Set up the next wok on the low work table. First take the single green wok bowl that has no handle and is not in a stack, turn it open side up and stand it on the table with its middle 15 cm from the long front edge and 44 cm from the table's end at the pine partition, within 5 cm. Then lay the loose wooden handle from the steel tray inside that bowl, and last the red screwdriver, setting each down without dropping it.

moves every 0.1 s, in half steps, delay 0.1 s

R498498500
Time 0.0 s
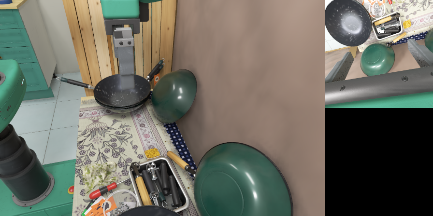C539 R484546334500600499473501596110e429468356

R501504506502500498500
R506512515506502497500
R512528532513504496500
R518546547521508493500
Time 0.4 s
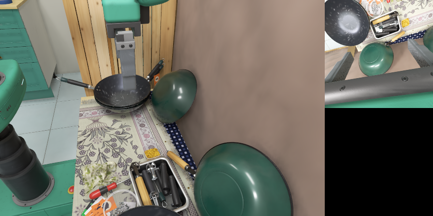C539 R485548336501600502474498597110e429468356

R521562564528510490500
R528570575532510486500
R529576583534512487500
R533574581534512485500
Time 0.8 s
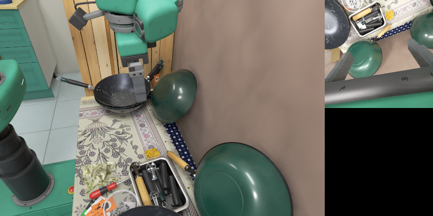C539 R490562350509597522480480596110e430474352

R531574581536512485500
R531574581536512485500
R531574581534512485500
R531572581534512485500
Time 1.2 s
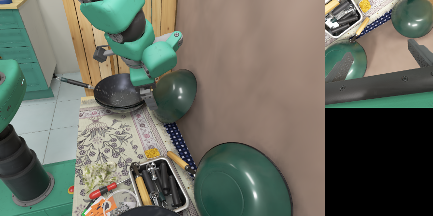C539 R496579367520588544485459590110e432485347

R531570579536514485500
R531570579536514485500
R531572581534512485500
R531574581534512485500
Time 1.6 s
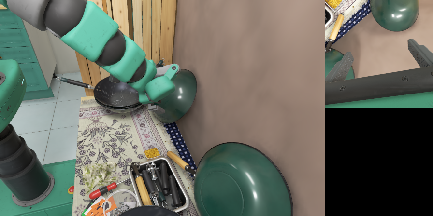C539 R503595384532572562488438578110e435504342

R532570577534514485500e515616508
R530572575534514485500e524616519
R530572575534514485500e530616530
R530572575534514485500e534616543
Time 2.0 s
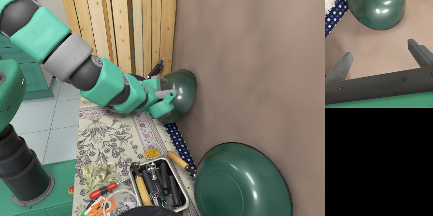C539 R509610400543551574487422561110e439528344

R531570569534514487500e537614554
R529564565532514486500e540610560
R528562558528514486500e542606564
R529562554526512485500e543606567
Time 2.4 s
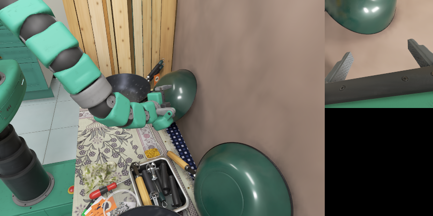C539 R515625415553529580485411542110e448551355

R531564551526510487500e547610567
R531568541524510487500e546616561
R530570532522510489500
R528570520517508492500
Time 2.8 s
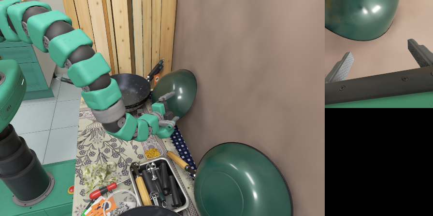C539 R521640425560510580480406527110e457573368

R522562513513506494500
R516542504509506495500e511568510
R507524507506504497500
R504504499
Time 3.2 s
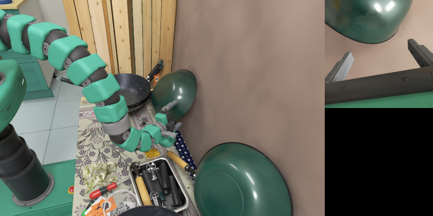C539 R525652428562501578478404519110e460593377

R502498502
hold
hold
hold
hold
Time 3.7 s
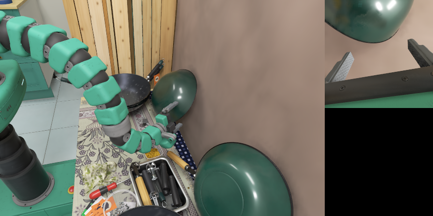C539 R525652428563500578478404518110e461596376

R498494500
R498492500
hold
hold
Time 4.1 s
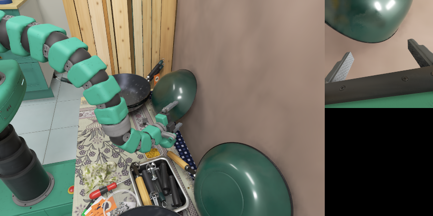C539 R525652428563500578477404518110e461595376

hold
R505498511
R511500522
R517500537
R522500543
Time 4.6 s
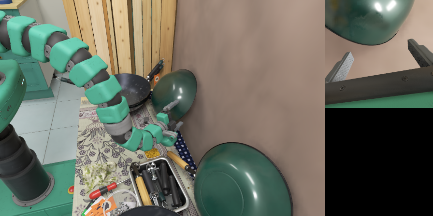C539 R527652431563500578477404518110e461595378

R526500544500500500500
R526500534
R519498525
R510498518498500500500
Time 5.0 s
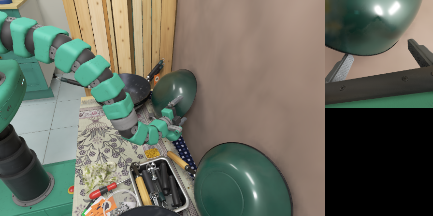C539 R532652440562500578477404518110e463598386

R495494509497496494500
R479488505496490487500
R465482503493484479500
R455480504492480473500
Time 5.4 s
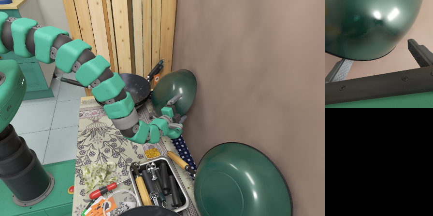C539 R530651442558498581470406519110e464598387

R451478507492478473500
R451474507494478473500e502494472
R452472511495480475500e509486467
R454470510497480479500e505484477
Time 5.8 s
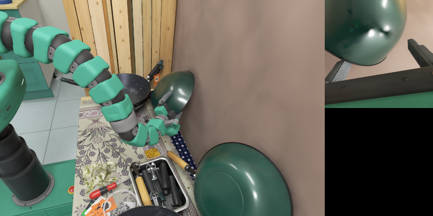C539 R521647443545493589450415518110e463597383

R456468512497480479500e502482488
R458468514495480479500
R459470517495482481500
R459470519494484483500
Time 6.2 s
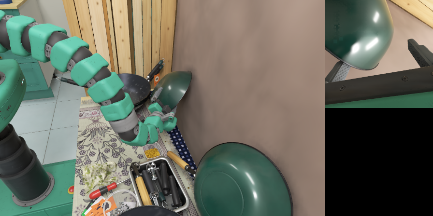C539 R512641446532490594436424514110e464593379

R458470522494484485500
R458474526492484485500
R466480530493484481500
R473484533495484477500
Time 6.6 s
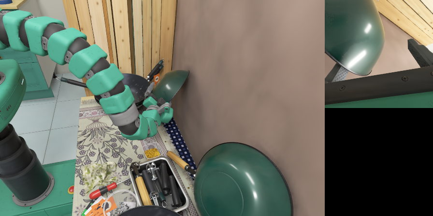C539 R503636450521493598427433510110e464586379

R481492532495484479500
R488496529496488483500
R494496517499494490500
R497496508
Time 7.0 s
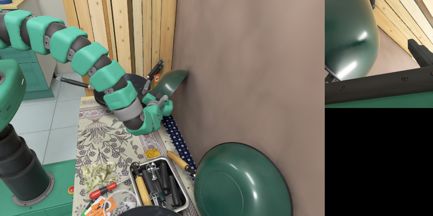C539 R500635456510493599417444505110e466585383

hold
R500496500500500500460
R500496500500500500460
R498496500500500500460
R498496500500500500460
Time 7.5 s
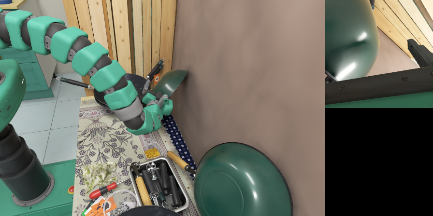C539 R500635456510493599417444504096e466586384

R498498500500500500460
R500498500500500500460
R500498500500500500478
hold
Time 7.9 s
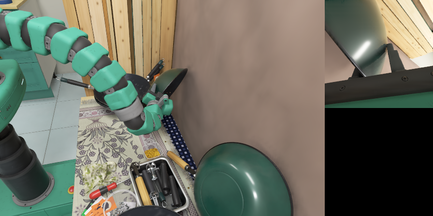C539 R500634457508492599417444502031e466586384

R504502499496506499490
R501502494494508503490
R497502490491506507490
R488502482490504513500
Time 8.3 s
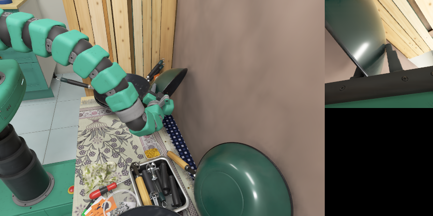C539 R499634457505491599417443499028e467587384

R483500475488502516490
R478494471487500518490
R476486468487498518490
R476480466489498519490
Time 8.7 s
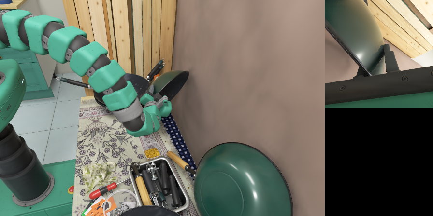C539 R495634453504494600424435499019e466583380

R477474462491500519492
R481464463494500517495
R485454464496498518500
R487448464498496518500
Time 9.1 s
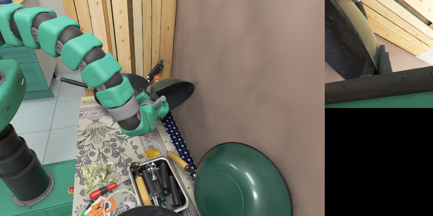C539 R491629446503499600433426501006e464574372

R493440465501496518500
R497438465501498518493
R498444467501498518500
R499454476502500514500
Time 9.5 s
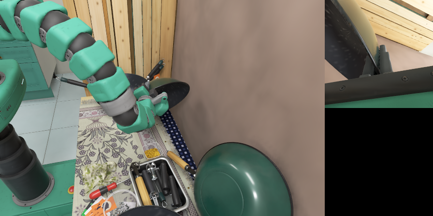C539 R489619438501503600445417503005e463562364

R498466486505500509500
R497482492506500503500
hold
R500494500
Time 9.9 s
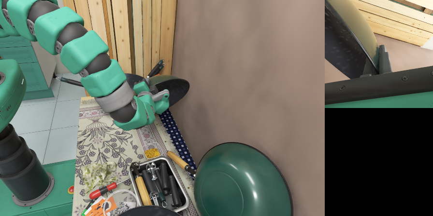C539 R489613435501503600452412503004e461556360

hold
hold
R496494501502500500500
R493492505498502502500
R490490511491506505500
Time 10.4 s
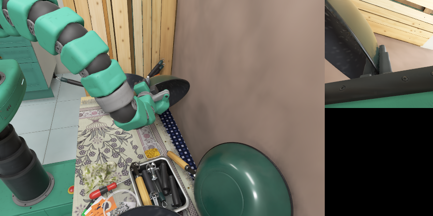C539 R489613435501504600452412504004e461556360

R488486514483508506500
R482484516479508507500
R477484519477508509500
R479484519474510511500
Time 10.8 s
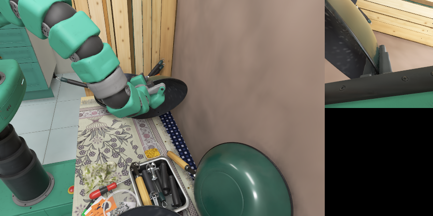C539 R487612438507520598458411521004e457544360

R479484519476508511500
R479490519477508509500
R483496520477508509500
R479498521474510511500
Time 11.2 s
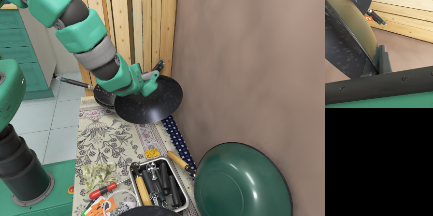C539 R482611441513543589469416545004e451528365

R485502518474510511500
R481506518472510510500e490448573
R481504520477508509500e491456578
R478512513473506506500e486462575
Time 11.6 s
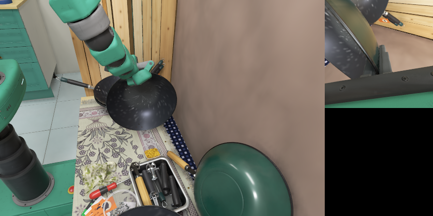C539 R478612444515564576481427565004e448515377

R468516512469500504500e484470572
R458522508468494498500e481478562
R448528509471490494500e480490556
R443534506471488494500e481500550
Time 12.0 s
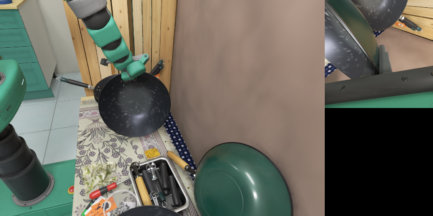C539 R472617446514580558484444581004e444507393

R441536504469486494500e483506548
R441540500467484491500e484514540
R440540498467484491500e487524533
R438542493465484493500e487530535
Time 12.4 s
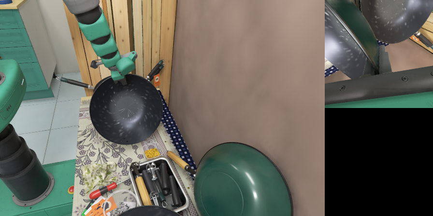C539 R460625446515591539474465590004e439508400

R441546492463484489500e489542533
R440546494465484489500e491552535
R445552486465486491500e491560549
R450556485465486487500
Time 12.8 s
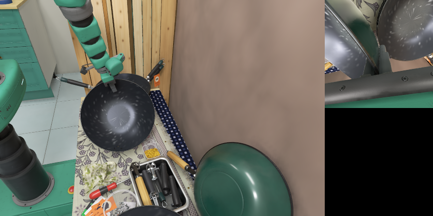C539 R448635444518597519463489592004e437517404

R454560485465486487500
R456566484465486487500
R462564483466486483500
R463566479466486481500
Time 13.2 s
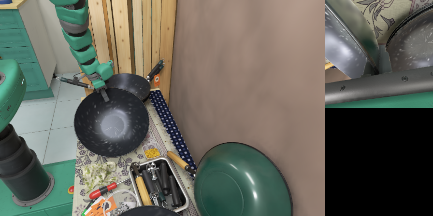C539 R439648441527596498454514588004e435532415

R463566477466486483500e477598590
R463566473464486483500
R466564471466488483500
R468562471468488483500
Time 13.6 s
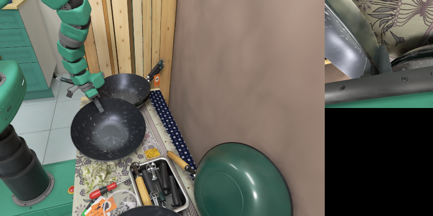C539 R432662437540590482449538577004e431551430

R475556474470490486500e442578609
R483546479475492488500e446564599
R492538487483494490500e454556572
R493530493e466546542
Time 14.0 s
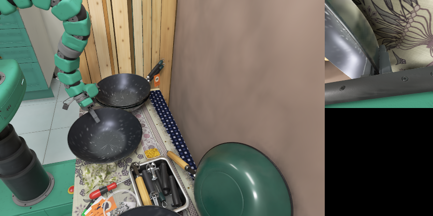C539 R427675432549582470448555565004e422567448

R499522496e476532529
R498514500496500497500e483520518
R498510502e493514507
Re504502499
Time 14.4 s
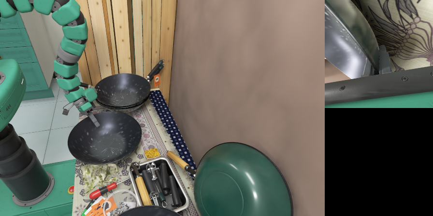C539 R426680431553578467450561562004e416573455

hold
hold
R498508500501500506532
hold
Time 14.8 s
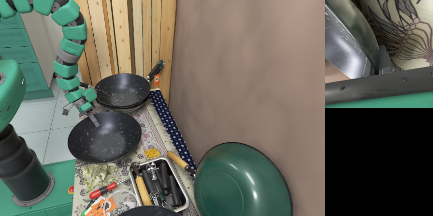C539 R426680431554577466450561561004e416574455

hold
hold
R497492504
R493482509500502500500
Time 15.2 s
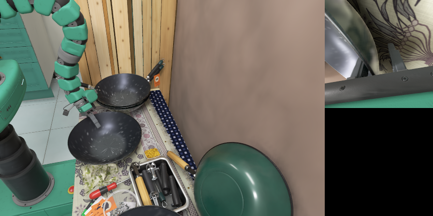C539 R426682431552579466449560561036e416574455

R485466518500504498500
R478450527502508498500e485456518
R473440533504510499503e482442526
R473434533504514499500
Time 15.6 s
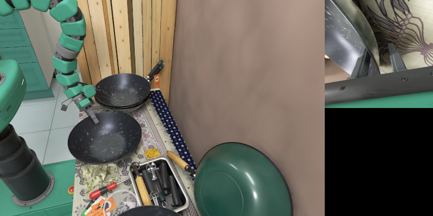C539 R423675435552578466451560563036e415568457

R481432524505518497505
R491436507505524495500e501444494
R510444489507530491500e514448488
R525454469507534491500
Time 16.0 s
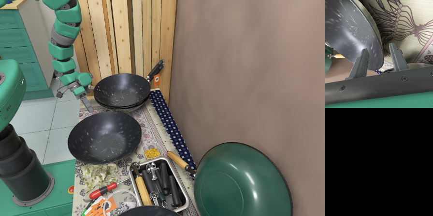C539 R419662439549579462461558571041e413555458

R537466451507536491500
R547480438507538491500
R554490429509538491500
R557494427510538489500
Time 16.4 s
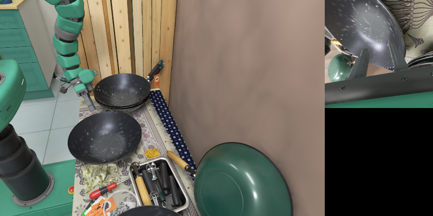C539 R426655431544578456484555582041e422549446

R557496425510538489500
R557498427509536491500e548486444
R559496425509536491500e545486442
R561494426508536489500
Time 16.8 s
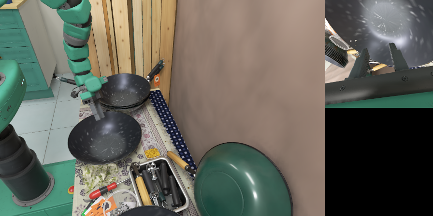C539 R438655415536580451510549587041e433547430

R559494425510538489500
R558500429510536489500
R557498427509536491500
R559500425509536491500
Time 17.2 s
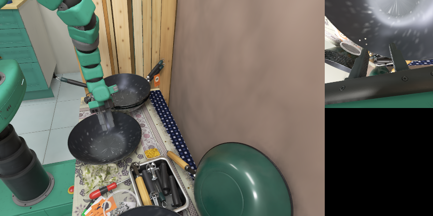C539 R451655400528581448536542583041e441545413

R561504424510536489500e530492446
R561508426510536489500e529496454
R563508426508536489500
R559508427510536489500
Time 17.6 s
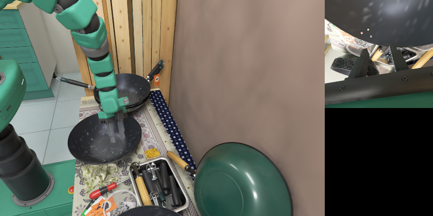C539 R463656385519583447559533573041e447543400

R559508425510534489500
R561508426510534489500e527506465
R561508428510534489500e534504472
R560508432508534487500e531512478
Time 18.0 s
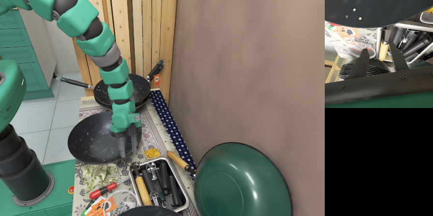C539 R476659369510586449579525557041e452545391

R549506440507528491500e521516479
R538502459505520493500
R524500475503510494500
hold
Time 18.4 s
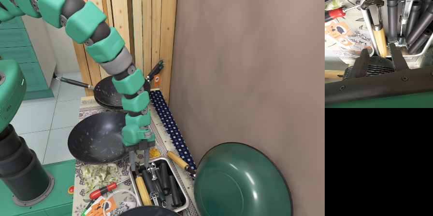C539 R486660357504588453590517540041e457547387

R500496500498500498500
R500496502
R500498500
hold
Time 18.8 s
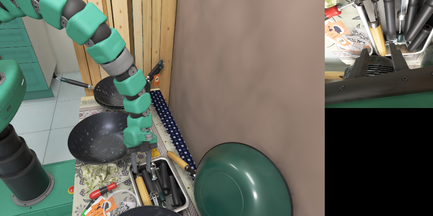C539 R487661356505588453591516539041e457547387

hold
R498500498
hold
hold
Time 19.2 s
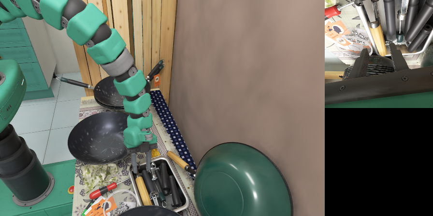C539 R487661356505588453591516539041e458548387

R498496500
hold
R498500500
R499512492
R502528482502500500500
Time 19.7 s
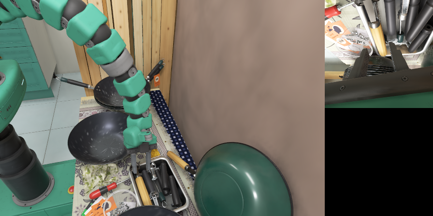C539 R487662356505588453591516539041e457548387

R506544473
R508552469502500500500
R504552468
R503542476
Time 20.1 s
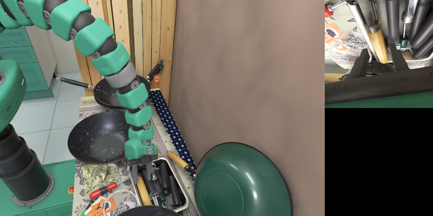C539 R488672350503589454591517538041e461556386

R500528484
R501518490
R503506494
hold
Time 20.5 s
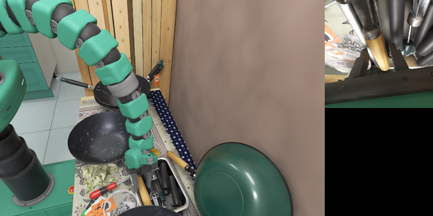C539 R488678347504589454591516538041e463563385

hold
R500498500502500498460
hold
R498496498500500500500
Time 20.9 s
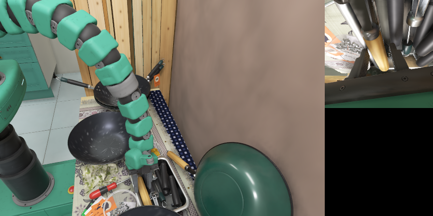C539 R488678347504589455591515539034e462563384

R500498500
hold
R500498500
R500494502
R497488504
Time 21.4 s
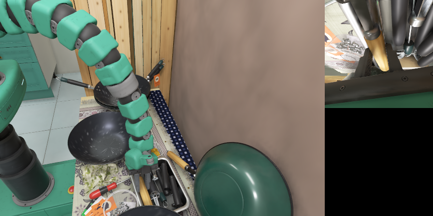C539 R488678347504589454591516539028e463563384

R495472507
R492454511
R490436515
R488426516
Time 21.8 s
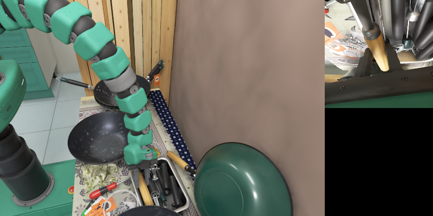C539 R488671348505589454591515539028e461558383

R488428514
R489446509e477456489
R493468505
R494486501
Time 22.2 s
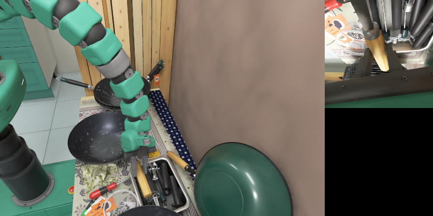C539 R486659351505589455591515539028e456546380

hold
R498496500
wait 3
R500496500
hold
R500496500
hold
hold
R491496509500496500500
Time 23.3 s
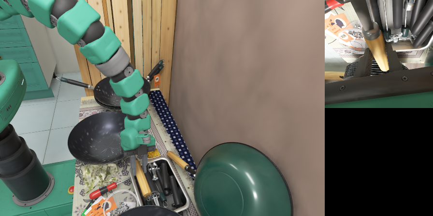C539 R486658351504589454591516539028e455545380

R481496522500494498500
R464496543503488496500e481488489
R448496557503482496500e474484484
R431498571505476497500e466490481
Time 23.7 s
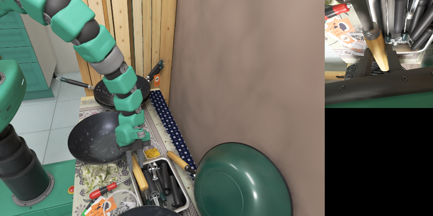C539 R481657357510588454588514545028e452543379

R426498581505476495500
R424498582505474495500
R425498587505474495500
R426500585505474495500
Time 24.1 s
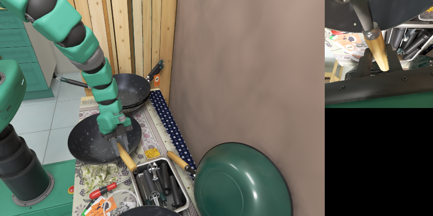C539 R466657374523588459579508561028e444543376

R426506581503476494500
R429518577503478496500e497534550
R435530576503480496500
R443544565503482496500e512548587
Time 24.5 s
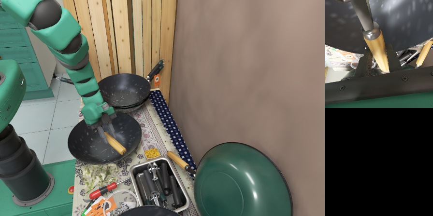C539 R452659390534588466567502574028e439548380

R446554557502486498500e515550609
R459560545500490498500e509556596
R470562528500494500500e498566556
R484558516
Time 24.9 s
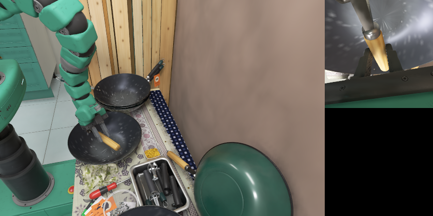C539 R442671401539587470560500580028e441559399

R491554507
R500540502
R500528500
R498516500
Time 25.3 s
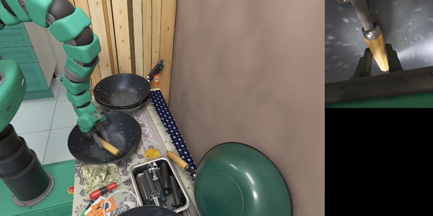C539 R441682402539588471560500580028e440570404

R498508500
hold
hold
R498502500500500500515
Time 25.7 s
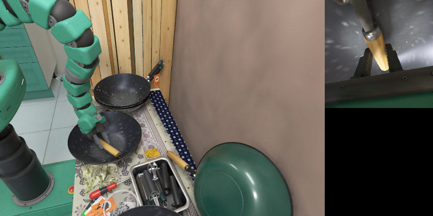C539 R441683402539587471560500580028e440572405

hold
hold
hold
R502490500
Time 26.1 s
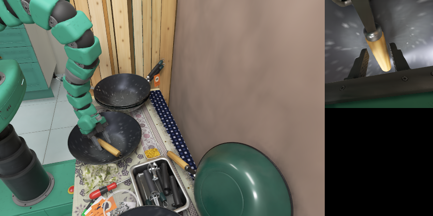C539 R441684402539587471560500580043e440573405

R504480501
R510464499500498500500
R519448495502496500500
R529440478502488500500
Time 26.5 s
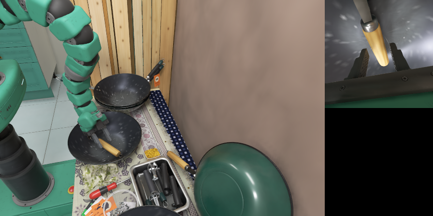C539 R442679403539587471559500581043e440569404

R545442456502478500500
R553448439502468500497
R552454429502464500500
R551456424502462500497
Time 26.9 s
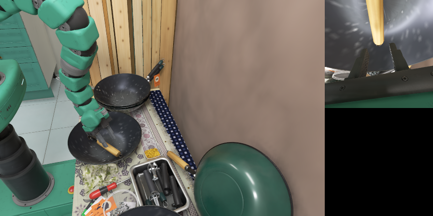C539 R451668393543588480544499590040e444556393

R553456423502462500500
R547458422502460500500
R535464424502460500500
R514474427502460500500
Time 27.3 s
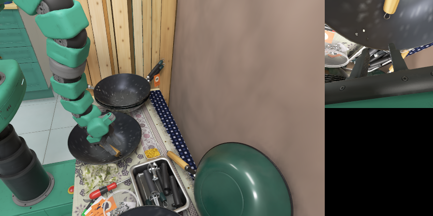C539 R462660378546588495516497599039e445544374

R492486430502462502500
R475494430502462502497
R465500433504462501500
R463504434504462501500
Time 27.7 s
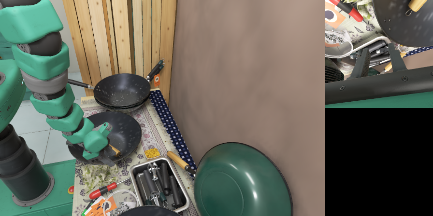C539 R459657363544589510488495599036e439539351

R458512436504460503500
R458522440502460500500
R457534446502462500500
R462538456502468500500
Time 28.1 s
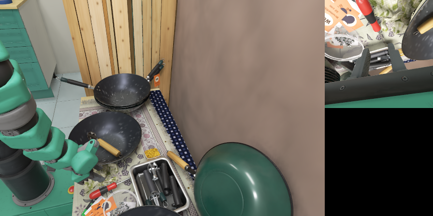C539 R451662350539589524460493591036e428542325

R468534467500476502500
R482520481500486502500
R493506493
R498500498
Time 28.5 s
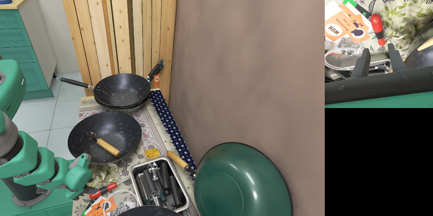C539 R445668345534589531447491584036e420550311

R500498500498500500500
hold
hold
hold
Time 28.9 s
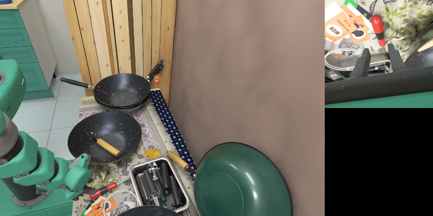C539 R445668344534589530447491584036e420550311

hold
hold
hold
R502498500
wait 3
R505508507
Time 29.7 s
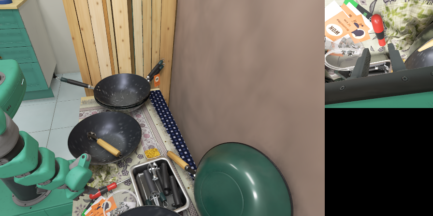C539 R446668345534589530447491584036e420550312

R514522514
R523538521500500502500
R527548524
R527550524498502502500
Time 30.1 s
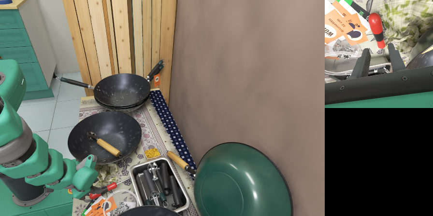C539 R449674348533589531447491584036e424554314

R522546519
R512538512
R507532505
R506522499
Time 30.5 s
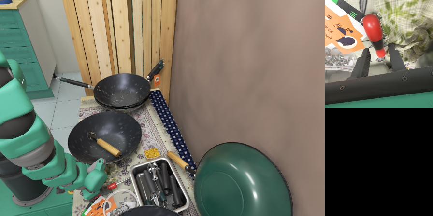C539 R453684352532590530448491585036e432564320

R504516499
hold
R500502500
hold
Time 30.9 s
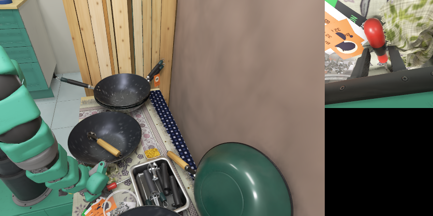C539 R453687352533590530448491585036e433568320

R500498500500500500464
hold
hold
hold
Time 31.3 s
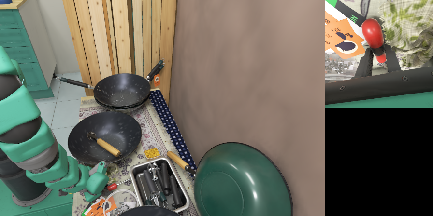C539 R454687352533590530448491585023e433568321

R498498500
R496494499
R492488497
R487476492
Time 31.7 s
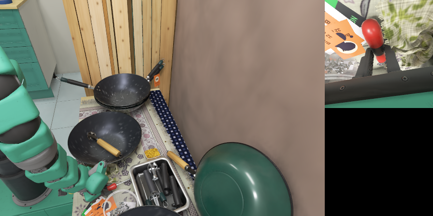C539 R453687352533590530448491585023e433568320

R481466489
R480458487
R479458489
R483466494
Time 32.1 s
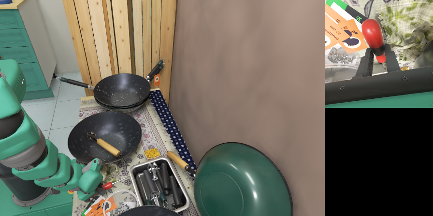C539 R450680349534590529448492585023e428562317

R486476496
R494486497
hold
hold
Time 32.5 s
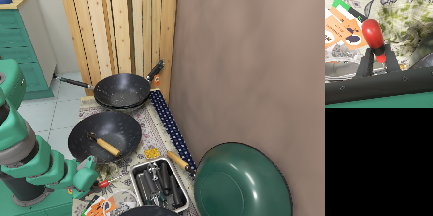C539 R447676348533590530448491585023e425557315

hold
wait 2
R502486498500504500500
R506472499500508500500
R512452502500516500500
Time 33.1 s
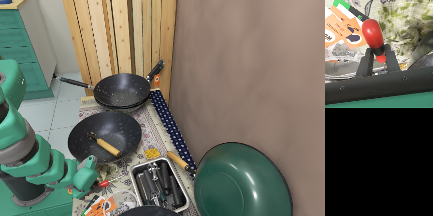C539 R448674348534590529449491586023e425556315

R515438510500522500500
R518436529500528500500
R522444545498532500500
R523462570500536500500
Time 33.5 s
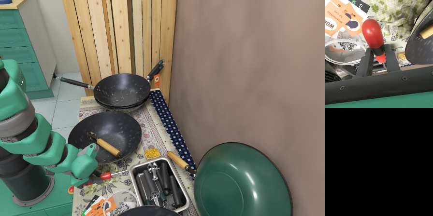C539 R452662351538590521465493594023e426545322

R518478587500538500500
R519490598498538500500
R514494603498538500500
R514494601498536500500
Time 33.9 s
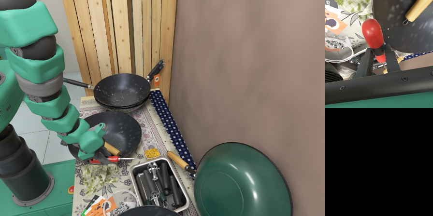C539 R456658369542590508492495600023e438539348

R511494596498534500500e526502629
R511496594498534500500
R511494592498534500500
R507498592498534500500
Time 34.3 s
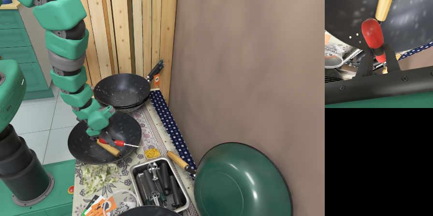C539 R458658388543590495518497598023e444540377

R499504591498536500500
R484516585498536500500
R469526574498534500500
R457540563500530500500
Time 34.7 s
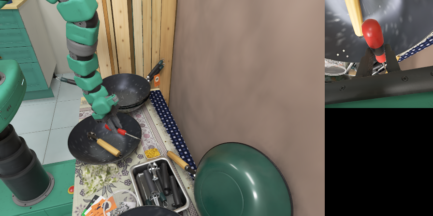C539 R457660406540590482543499590023e445541405

R450550552500526500500
R457554534498520500500
R467554522498512500500
R476554511500506500500
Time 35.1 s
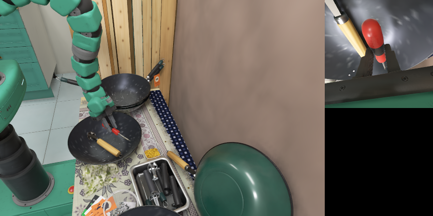C539 R448671415536590474558501581023e442553420

R483550504
R488542500
R492530499
R494518501
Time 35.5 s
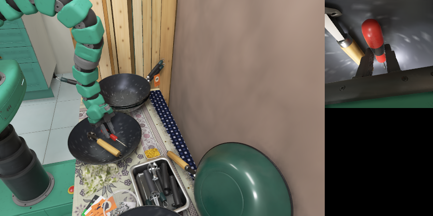C539 R445682416535590474559500581023e441564424

R496510499
hold
R498504500
hold
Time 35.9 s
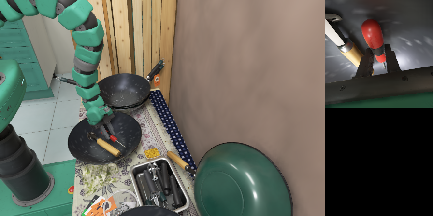C539 R445683416536590474559500581023e441567424

hold
R498506500500500500512
hold
hold
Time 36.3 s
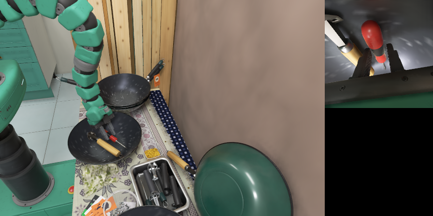C539 R445684416536590474559500581035e440567424

hold
R500494500
R500484500
R498468502
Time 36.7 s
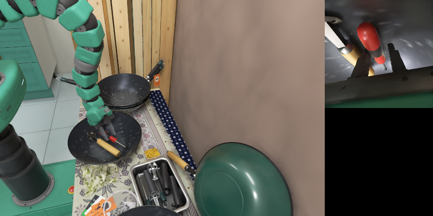C539 R445684416536590474559500581035e440568424

R494446503500500500503
R491424507500500500512e497436477
R488406511
R486398510500500500509
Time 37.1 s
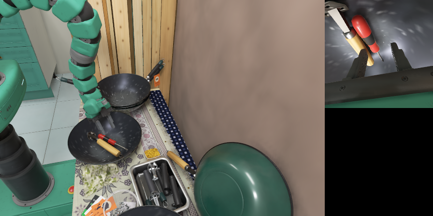C539 R443671417536590474559500581047e440558421

R482396512
R484404512500500500504
R486430510
R491456507
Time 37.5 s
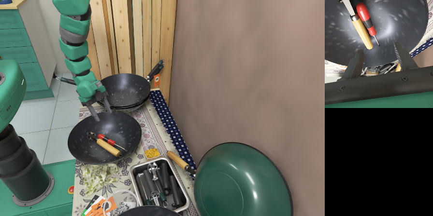C539 R440651420536589474559499581060e436539419

R495474503500502502500e478448588
R498484500
hold
hold
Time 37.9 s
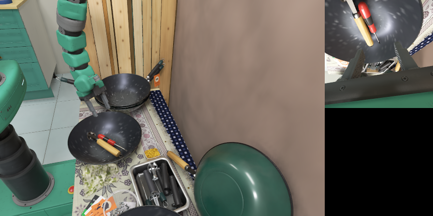C539 R439647420536590474559500580060e432530428

hold
hold
Re499502510
R498498500e492498525
R496498499
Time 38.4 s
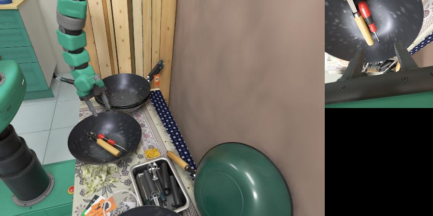C539 R439647420535590474560500580060e432529430

hold
hold
hold
hold
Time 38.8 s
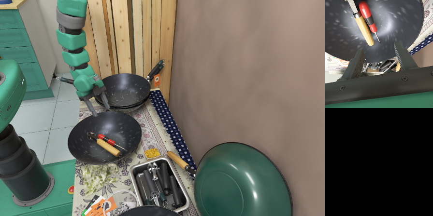C539 R439647420535590474560500580060e431529432

hold
hold
R500498500
hold
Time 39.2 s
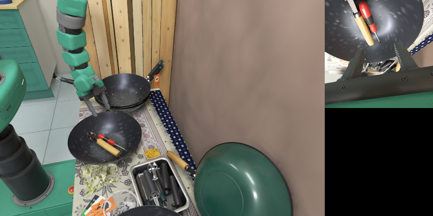C539 R439647420535590474560500580060e431529432

hold
hold
hold
hold
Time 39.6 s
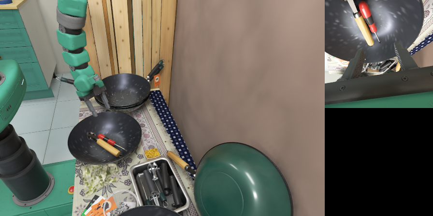C539 R439647420535590474560500580060e431529432

done
